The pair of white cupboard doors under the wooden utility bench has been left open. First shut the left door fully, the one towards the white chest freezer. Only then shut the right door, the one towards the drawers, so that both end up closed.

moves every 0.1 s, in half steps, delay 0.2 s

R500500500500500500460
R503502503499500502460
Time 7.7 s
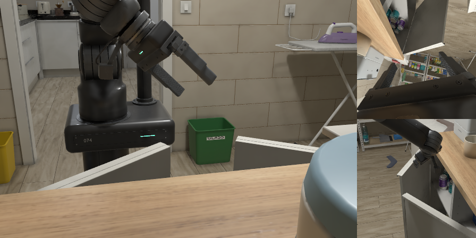C519 R509538408572569505456539581110e447443488

R507504509499500508460
R516510519496498516500
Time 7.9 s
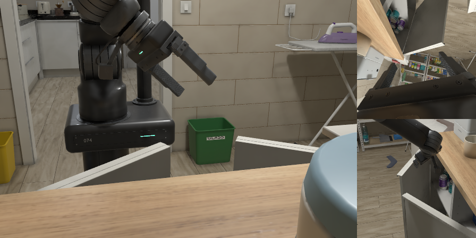C519 R509538408572569505456539581110e447443488

R523516528494496521460
R530522539492496527460
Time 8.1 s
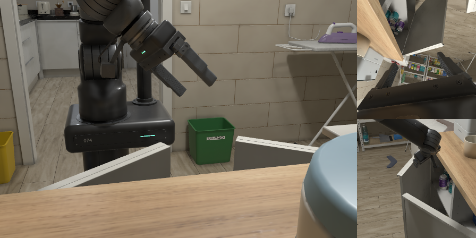C519 R510539410569572505455538581099e447443489

R535524548489494530460
R543526555487494529460
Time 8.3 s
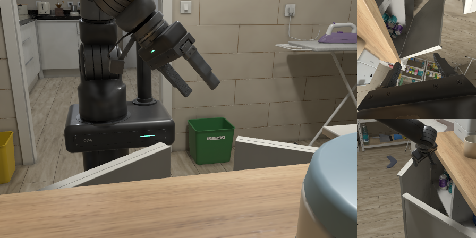C519 R512541413563577504450536579081e448443491

R550528560485492528460
R555530564482490525460
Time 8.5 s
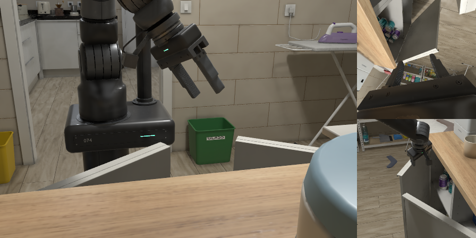C519 R516544418554584502445534576063e449442495

R557530564480488518460
R557532563480488512460
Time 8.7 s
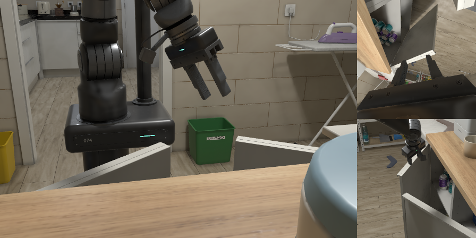C519 R522547424546589499439532573045e450441498

R560536561482488508500
R561542560483488506500
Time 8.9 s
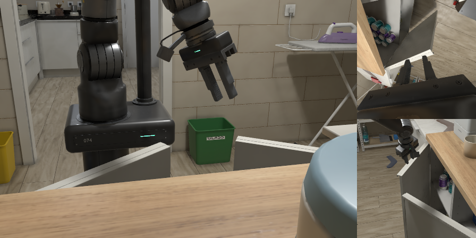C519 R528550431541591494435534568027e452441501

R559548559483486506500
R555556551483486506500
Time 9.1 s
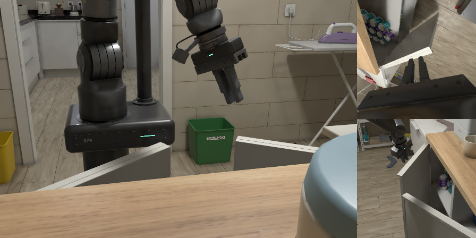C519 R534554438539592490431536562009e453441502

R553562546483488504500
R546570537485488505500
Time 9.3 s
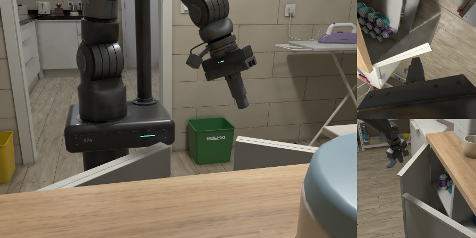C519 R540559444537592486427539556000e456441501

R539578528487490506500
R530578516490492505500
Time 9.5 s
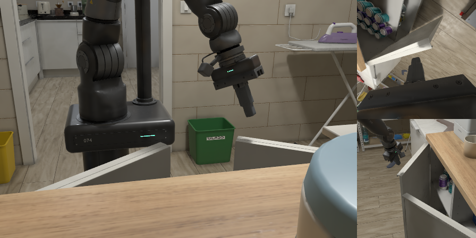C519 R546566448537591482424540551000e462443500

R521570508495492502500
R509552499497494501500
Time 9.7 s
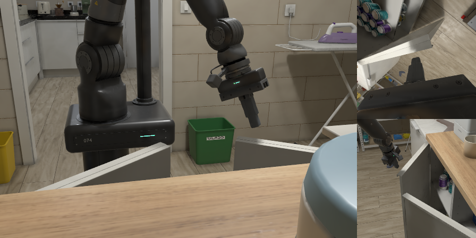C519 R549574451535591479421541546000e469445498

R503536493497496501500
R500520494
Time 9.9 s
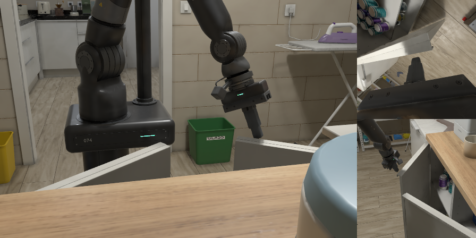C519 R551581451535591479420541543000e476448496

hold
hold
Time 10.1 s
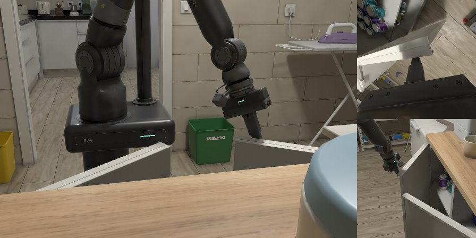C519 R551585450535591478419541542000e479449494

hold
R500500500
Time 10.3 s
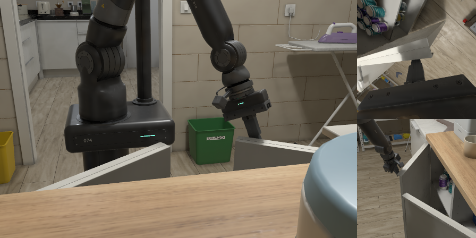C519 R551585450535591478419541542000e480450493

R501500498
R497500490
R493500480
R486500469497502501500
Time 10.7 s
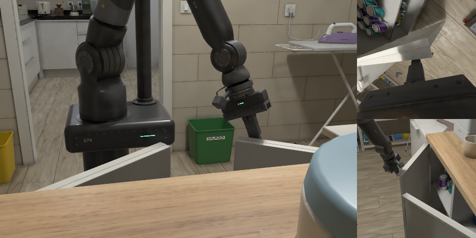C519 R551585450535591478419541542000e480450493

R482500463
R479498454495500502500
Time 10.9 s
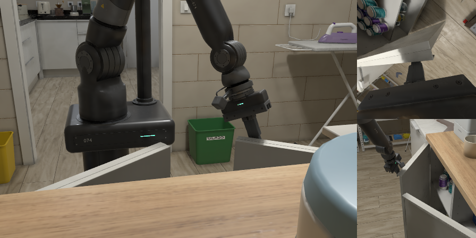C519 R551585448535591478419541542000e480450492

R476498439495500502500
R476500429494502504500
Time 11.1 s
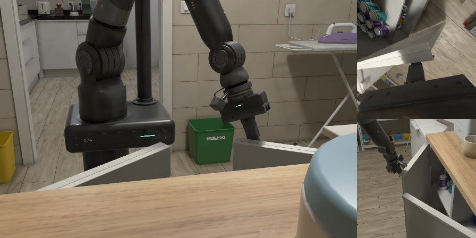C519 R549585445534591477419541542000e479450490

R475500420494502504500
R478500417494502504500
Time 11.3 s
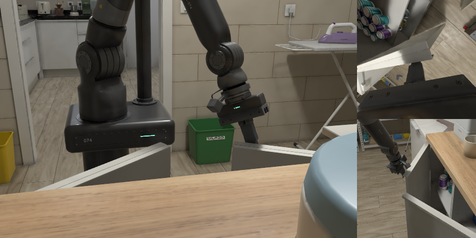C519 R547585439533591475418541541000e478451488

R480498413493502502500
R485500415493502502500
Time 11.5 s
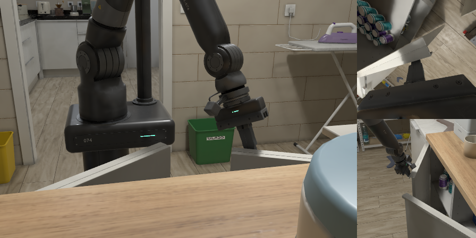C519 R544585431532591473418540541000e478452485

R487500416495502502500
R491500422495502502500
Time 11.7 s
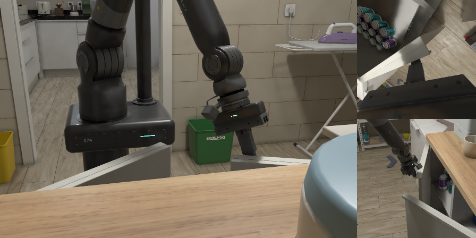C519 R542585421531591471418541540000e478453480

R493498429495500502500
R498498437495500502500
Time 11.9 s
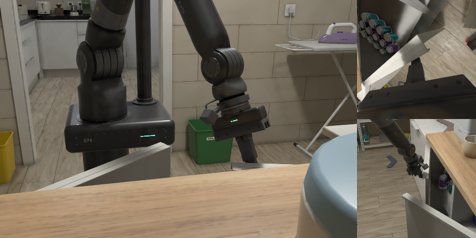C519 R541585413530590469418541540000e477455476

R500500444
R502500456497502501500
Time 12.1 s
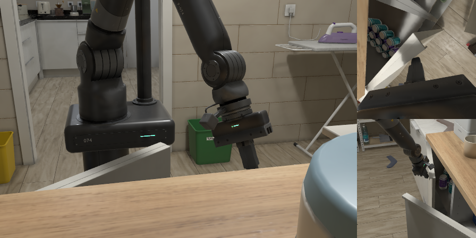C519 R540585405529590468418541540000e477457473

R502498462
R502498473498500499500
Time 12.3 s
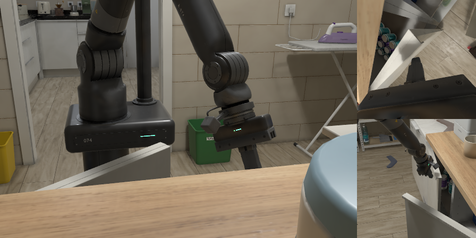C519 R540585399528590467417540539000e478459470

R499500480498500499500
R499500491
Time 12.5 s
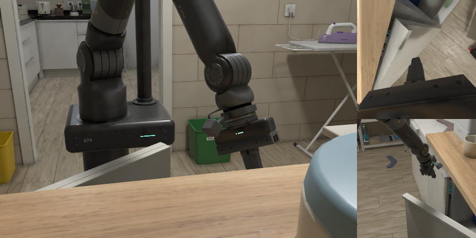C519 R541585395528590466418541540000e478460468

hold
hold
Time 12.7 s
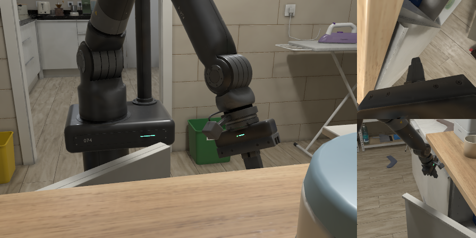C519 R540585393528590465418541539000e478460467

R499498502
R494490510499500502500
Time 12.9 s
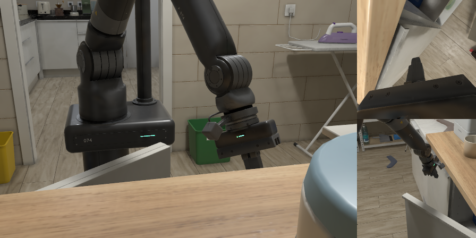C519 R540585393528589465418541539000e478461466

R483480521499500504500
R467468537497500507500
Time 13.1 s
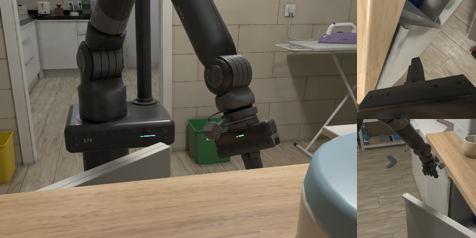C519 R540585393528589465418541539000e478461467

R449460549496502511500
R437454559496504516500
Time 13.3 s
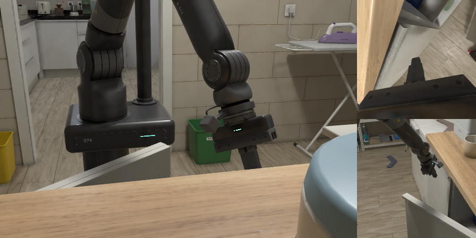C519 R538583396527590464417540539000e478459469

R426450564495504518500
R420450568497506520500e462456588
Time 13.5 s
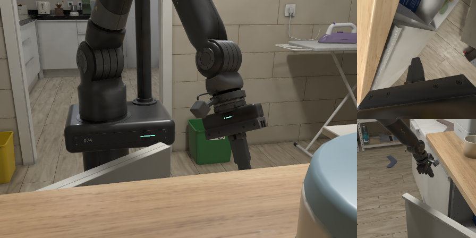C519 R532578401522590463416537539000e476454476

R418450569498506523500e453460583
R414456568500506523500
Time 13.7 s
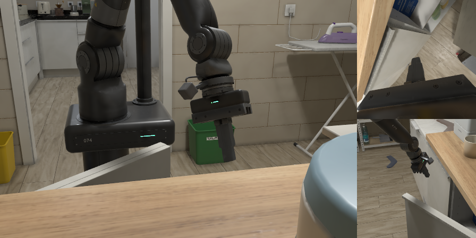C519 R524573408516591461414533539000e474450486

R412462569501504524500
R407474569503504525500
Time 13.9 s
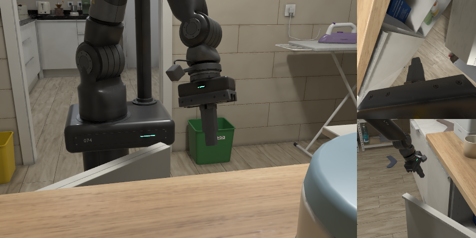C519 R516568415508591460413526541000e469445495

R405488571506506524500
R403508568509506523500
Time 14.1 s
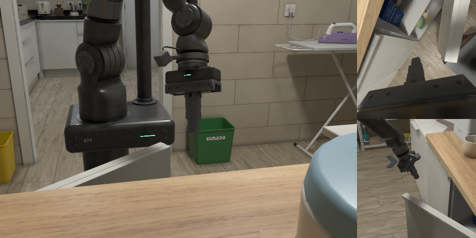C519 R507564422501592460411519542000e463442502

R407526565510504519500
R418550552511504517500
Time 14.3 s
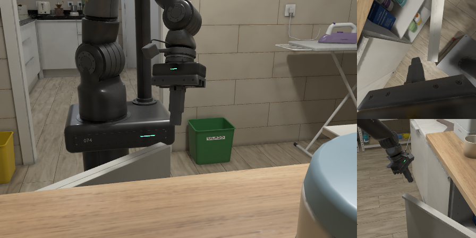C519 R497564429493592462411511544000e456440506

R432568538510504514500
R456574520507502509500
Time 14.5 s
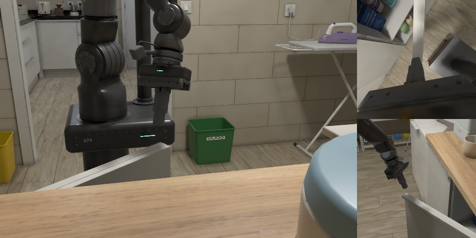C519 R487567436487593466411504546000e451440509

R476568506
R493552497
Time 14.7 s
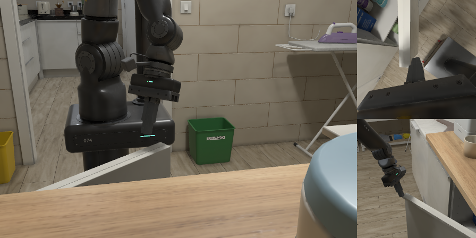C519 R481575439482593469412498547000e454440507

R500536496
R501516496
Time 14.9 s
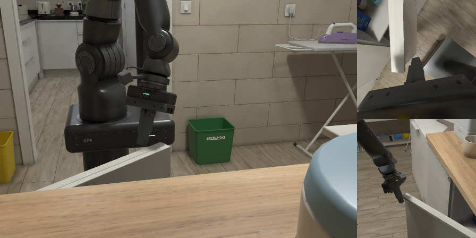C519 R479582439481593469412497547000e460441503

hold
hold
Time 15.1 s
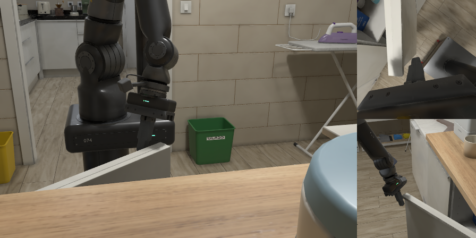C519 R479585438481593469412497547000e464443501

hold
hold
R502500501
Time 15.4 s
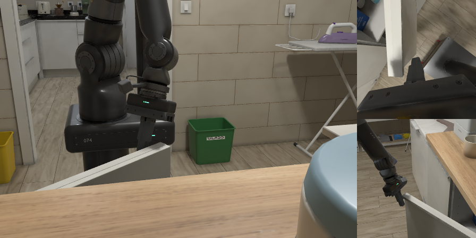C519 R479585438481593469412497547000e465443500

R506500496
R510500491
R511500487
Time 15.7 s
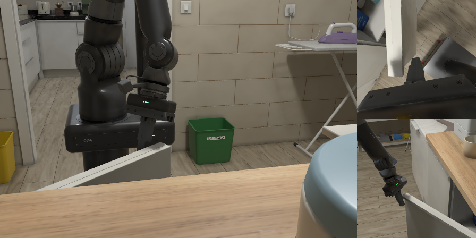C519 R479585438481593469412498547000e465443500

R513500488
R513500488
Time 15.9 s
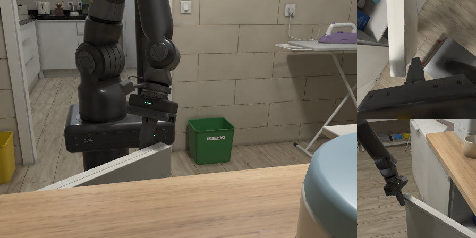C519 R481585437481593469412497547000e466443500

R512500490
R512500490
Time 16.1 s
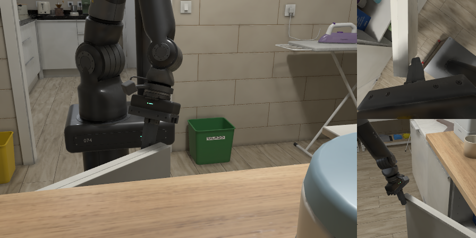C519 R482585436481593469412498547000e467444499

R516500487500500500500
R519500484
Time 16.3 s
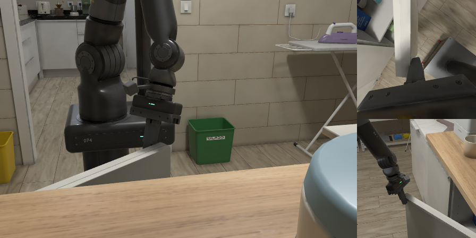C519 R483585435481593470412497547000e468444498

R520500480
R523500479
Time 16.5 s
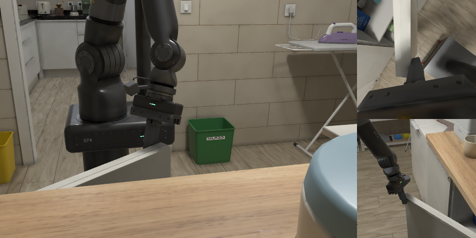C519 R483585435480593470412496547000e468444498

hold
hold
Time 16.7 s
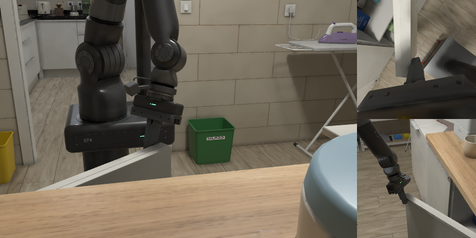C519 R483585435480593471412496547000e468445498

hold
hold
hold
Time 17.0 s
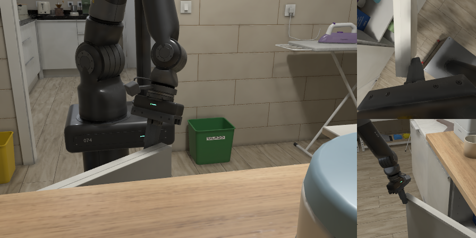C519 R483585435480593471412496547000e469445497

R520500482
R520500480
R523500479
hold
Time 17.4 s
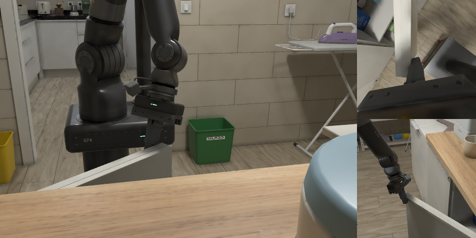C519 R484585434480593471412496547000e469445497

R523500479
R523500479
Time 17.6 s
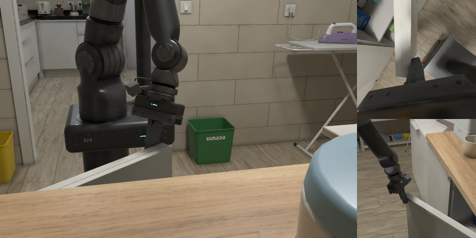C519 R484585434480593471412496547000e469445497

R523500479
R523500479
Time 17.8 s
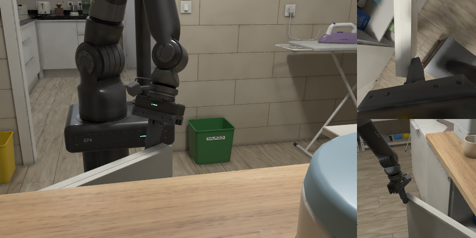C519 R484585434480593471412496547000e469445497

R524500477
hold
hold
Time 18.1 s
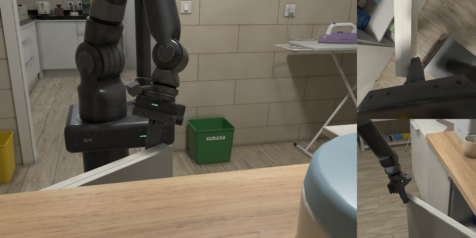C519 R484585434480593471412496547000e469445497

R523500479
R523500479
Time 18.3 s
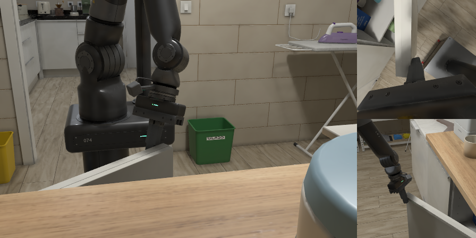C519 R484585434480593471412496547000e469445497

R523500479
R524500477
hold
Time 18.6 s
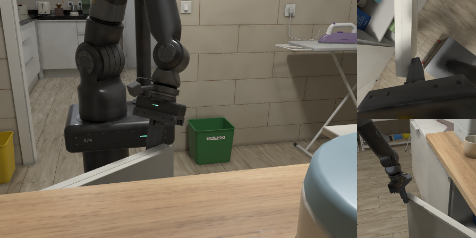C519 R485585433480593471412496547000e469445497

hold
R523500479
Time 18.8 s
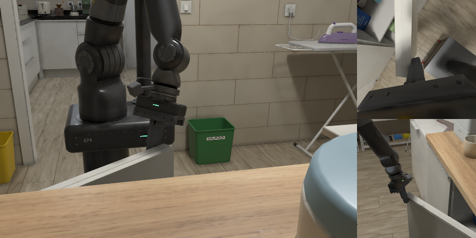C519 R485585433480593471412496547000e469445497

R524500477
hold
hold
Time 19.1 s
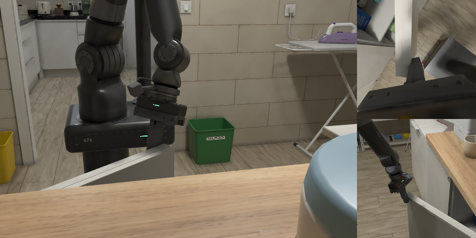C519 R485585433480593471412496547000e470445496

hold
R523500479
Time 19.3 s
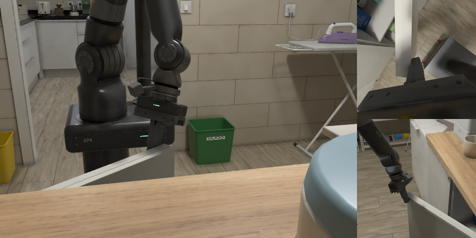C519 R485585433480593471412496547000e470445496

R524500477
hold
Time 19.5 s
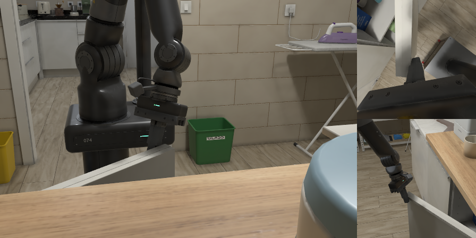C519 R485585433480594471412496547000e470445496

hold
hold
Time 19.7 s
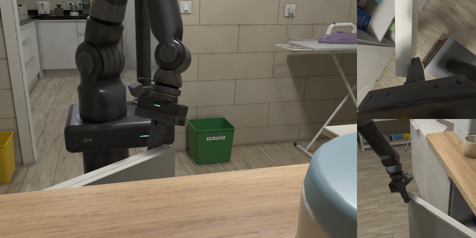C519 R486585433480594471412495547000e470445496

R523500479
R524500477
hold
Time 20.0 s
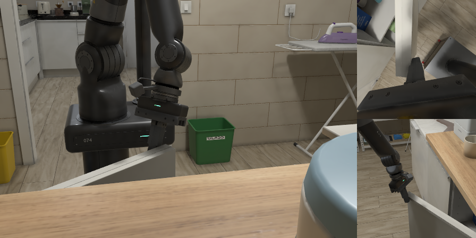C519 R486585433480594471412496547000e470445496

hold
hold
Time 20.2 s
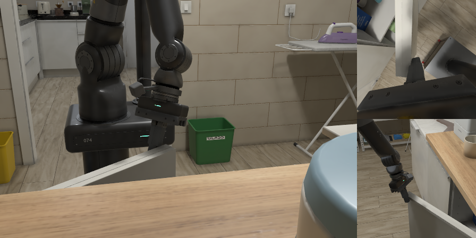C519 R486585432480594471412495547000e470445496

R524500477
hold
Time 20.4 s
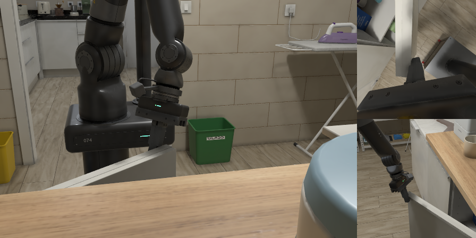C519 R486585432480594471412495547000e470446496

R524500477
hold
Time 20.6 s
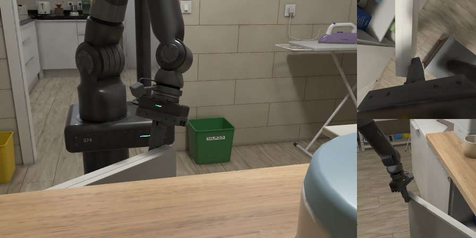C519 R486585432479594471412495548000e470446496

R524500477
R524500477
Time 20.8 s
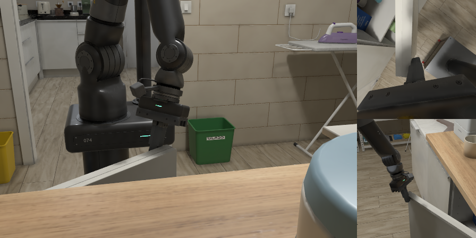C519 R486585432479594471412495548000e470446496

R524500477
R524500477
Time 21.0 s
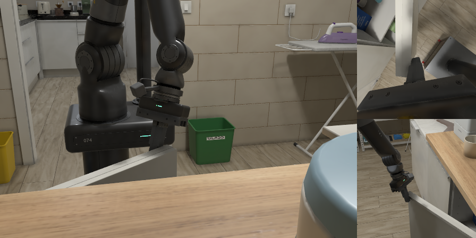C519 R487585432479594471412495548000e471446495

R524500477
R524500477
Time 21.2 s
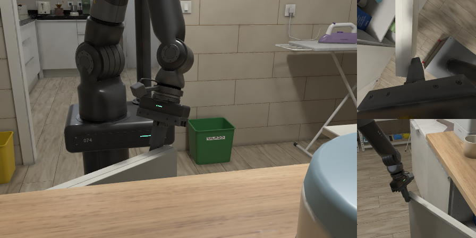C519 R487585432479594471412495548000e471446495

R524500477
R524500477
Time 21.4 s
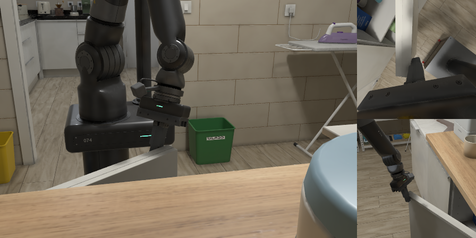C519 R487585431479594472412495548000e471446495

R524500477
R524500477
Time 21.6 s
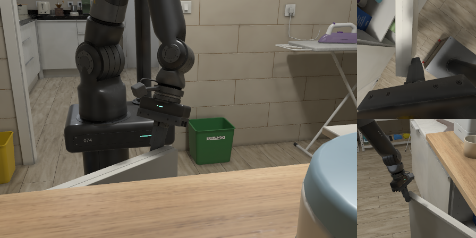C519 R487585431479594472412495548000e471446495

R524500477
R524500477
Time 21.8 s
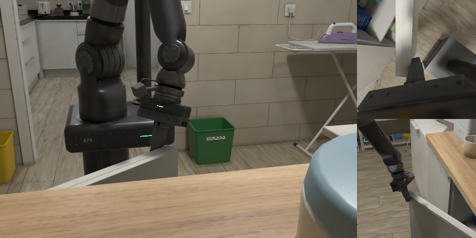C519 R487585431479594472412495548000e471446495

hold
R524500477
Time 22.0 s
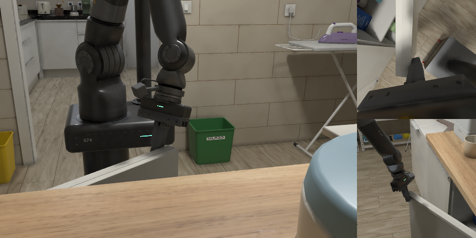C519 R487585431479594472412495548000e471446495

hold
R524500477
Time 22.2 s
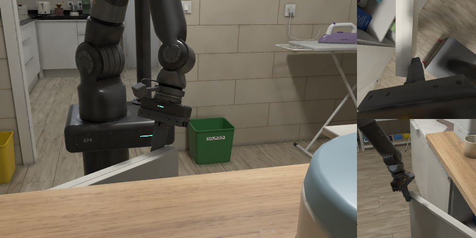C519 R487585431479594472412495548000e471446495

hold
R524500477
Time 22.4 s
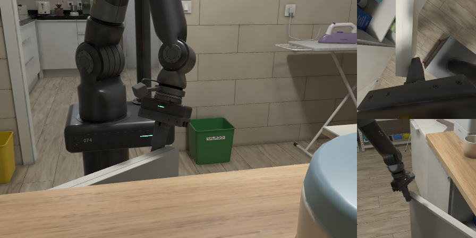C519 R488585431479594472412495548000e471446495

hold
R524500477
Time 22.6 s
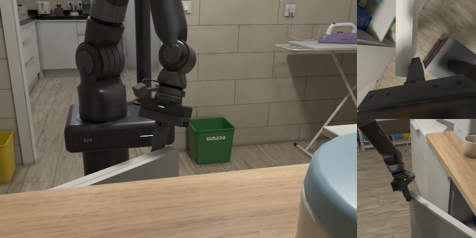C519 R488585431479594472412495548000e471446495

hold
R524500477
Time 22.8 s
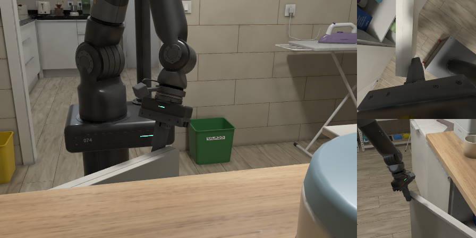C519 R488585430479594472412495548000e471446494

R524502477
R524502477
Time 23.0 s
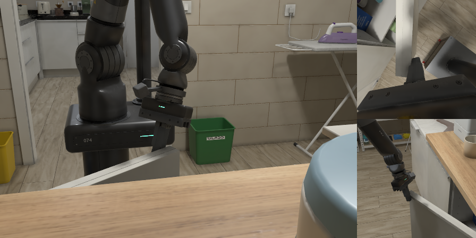C519 R488585430479594472412495548000e472446494

R524502477
R524502477
R524502477
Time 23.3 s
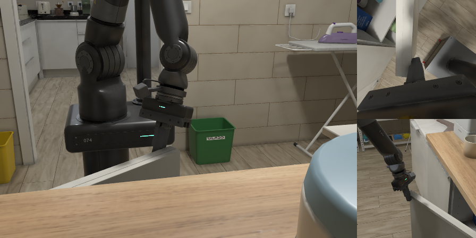C519 R488585430479594472413495548000e472446494

R524502477
R524502477
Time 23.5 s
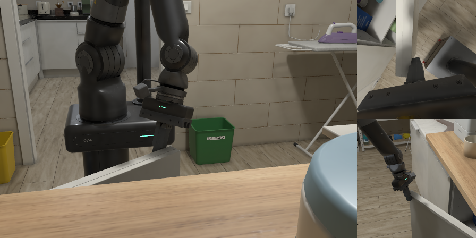C519 R488585430479594472413495548000e472446494

hold
hold
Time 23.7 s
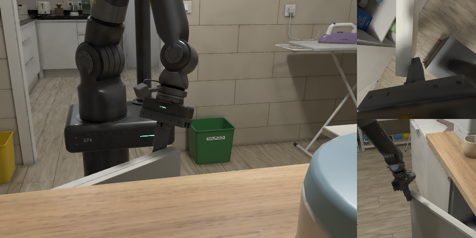C519 R489585430479594472413495548000e472446494

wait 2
R521502478
R521502478
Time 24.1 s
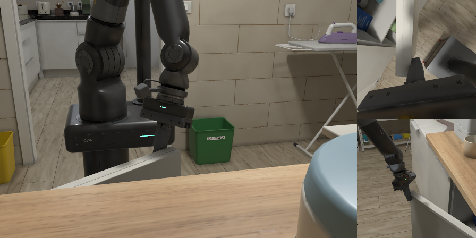C519 R489585430479594472413495549000e472447494

R522502476
R522502476494496498500
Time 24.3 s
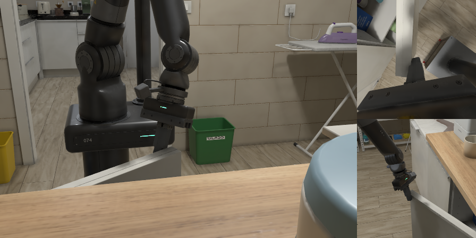C519 R489585429479594472413495549000e472447494

R524502477
hold
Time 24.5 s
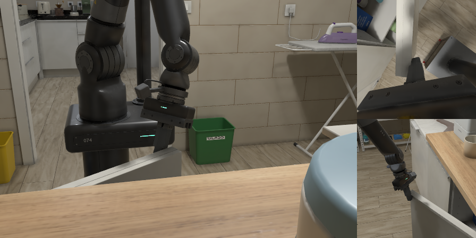C519 R489585429479594472413495549000e472447494

R524502477
R522502476
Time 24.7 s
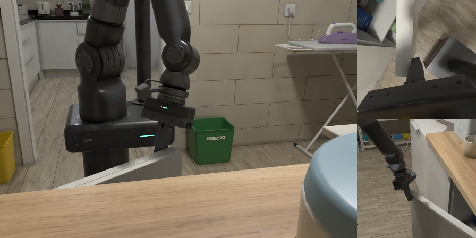C519 R489585429479594472413494549000e473447493

hold
hold
hold
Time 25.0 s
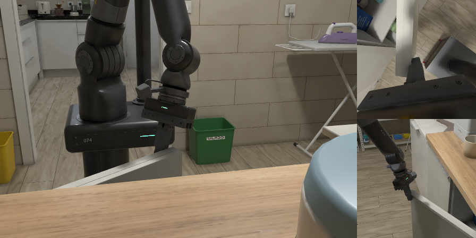C519 R490585429479594472413494549000e473447493

R499492502498498499540
R497478514498498499540
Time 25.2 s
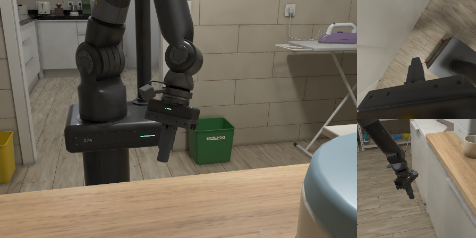C519 R492585426480593470412496548000e474447493

R496462522500500500540
R494452526500500500540
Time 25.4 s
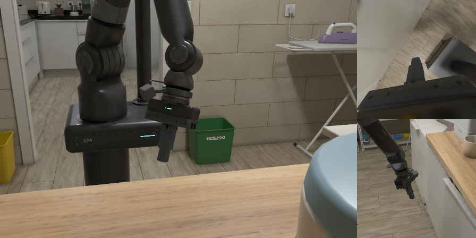C519 R492584427481593470412497547000e474447493

R493442529500500500540
R493436529500500500540
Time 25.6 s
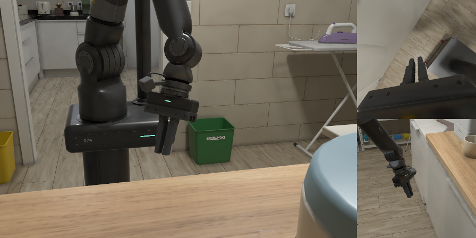C519 R492580429481593470412497547014e470445496

R494434526500500500540
R494434521500500500540
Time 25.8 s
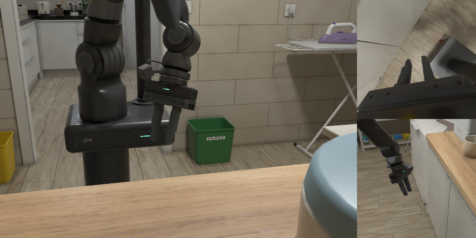C519 R491574432481593470412497547032e464443500

R495440518499500502540
R497448514499500502540
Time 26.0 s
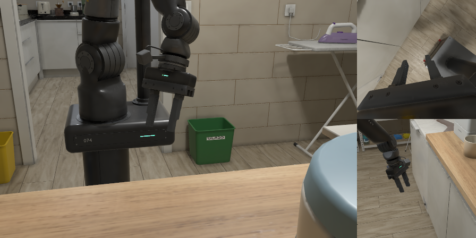C519 R490567435481593470412497547050e457441505

R498456512500500500540
R498464510500500500538
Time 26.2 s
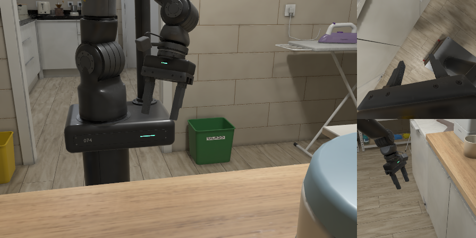C519 R490561437481593469412497547068e451439509

R500472506
R500480504
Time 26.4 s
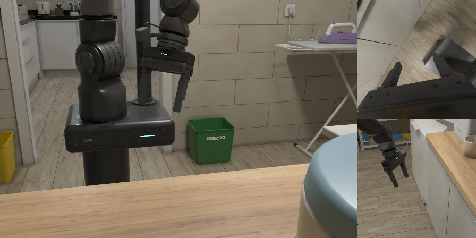C519 R489556438481593469412497547086e447439512

R499488502
hold
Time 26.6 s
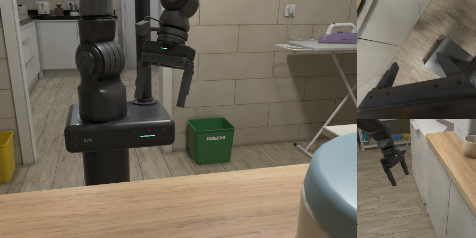C519 R489554438481593469412497547104e444439513

hold
hold
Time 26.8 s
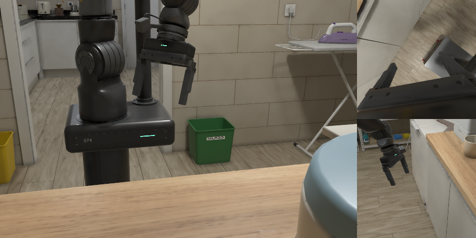C519 R489553439481593469412497547110e443439514

hold
hold
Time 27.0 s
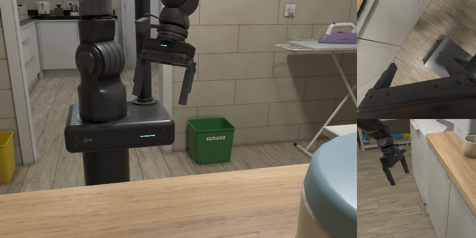C519 R489553439481593469412497547110e443439514

hold
hold
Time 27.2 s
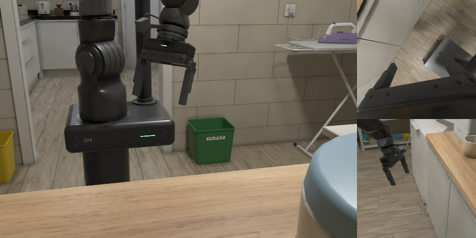C519 R489553439481593469412497547110e443439514

hold
hold
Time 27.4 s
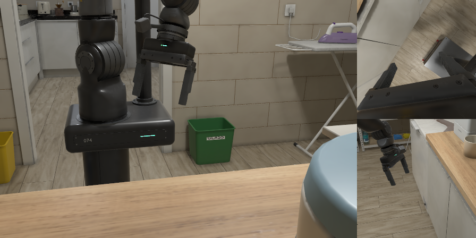C519 R489553439481593469412497547110e443439514

done
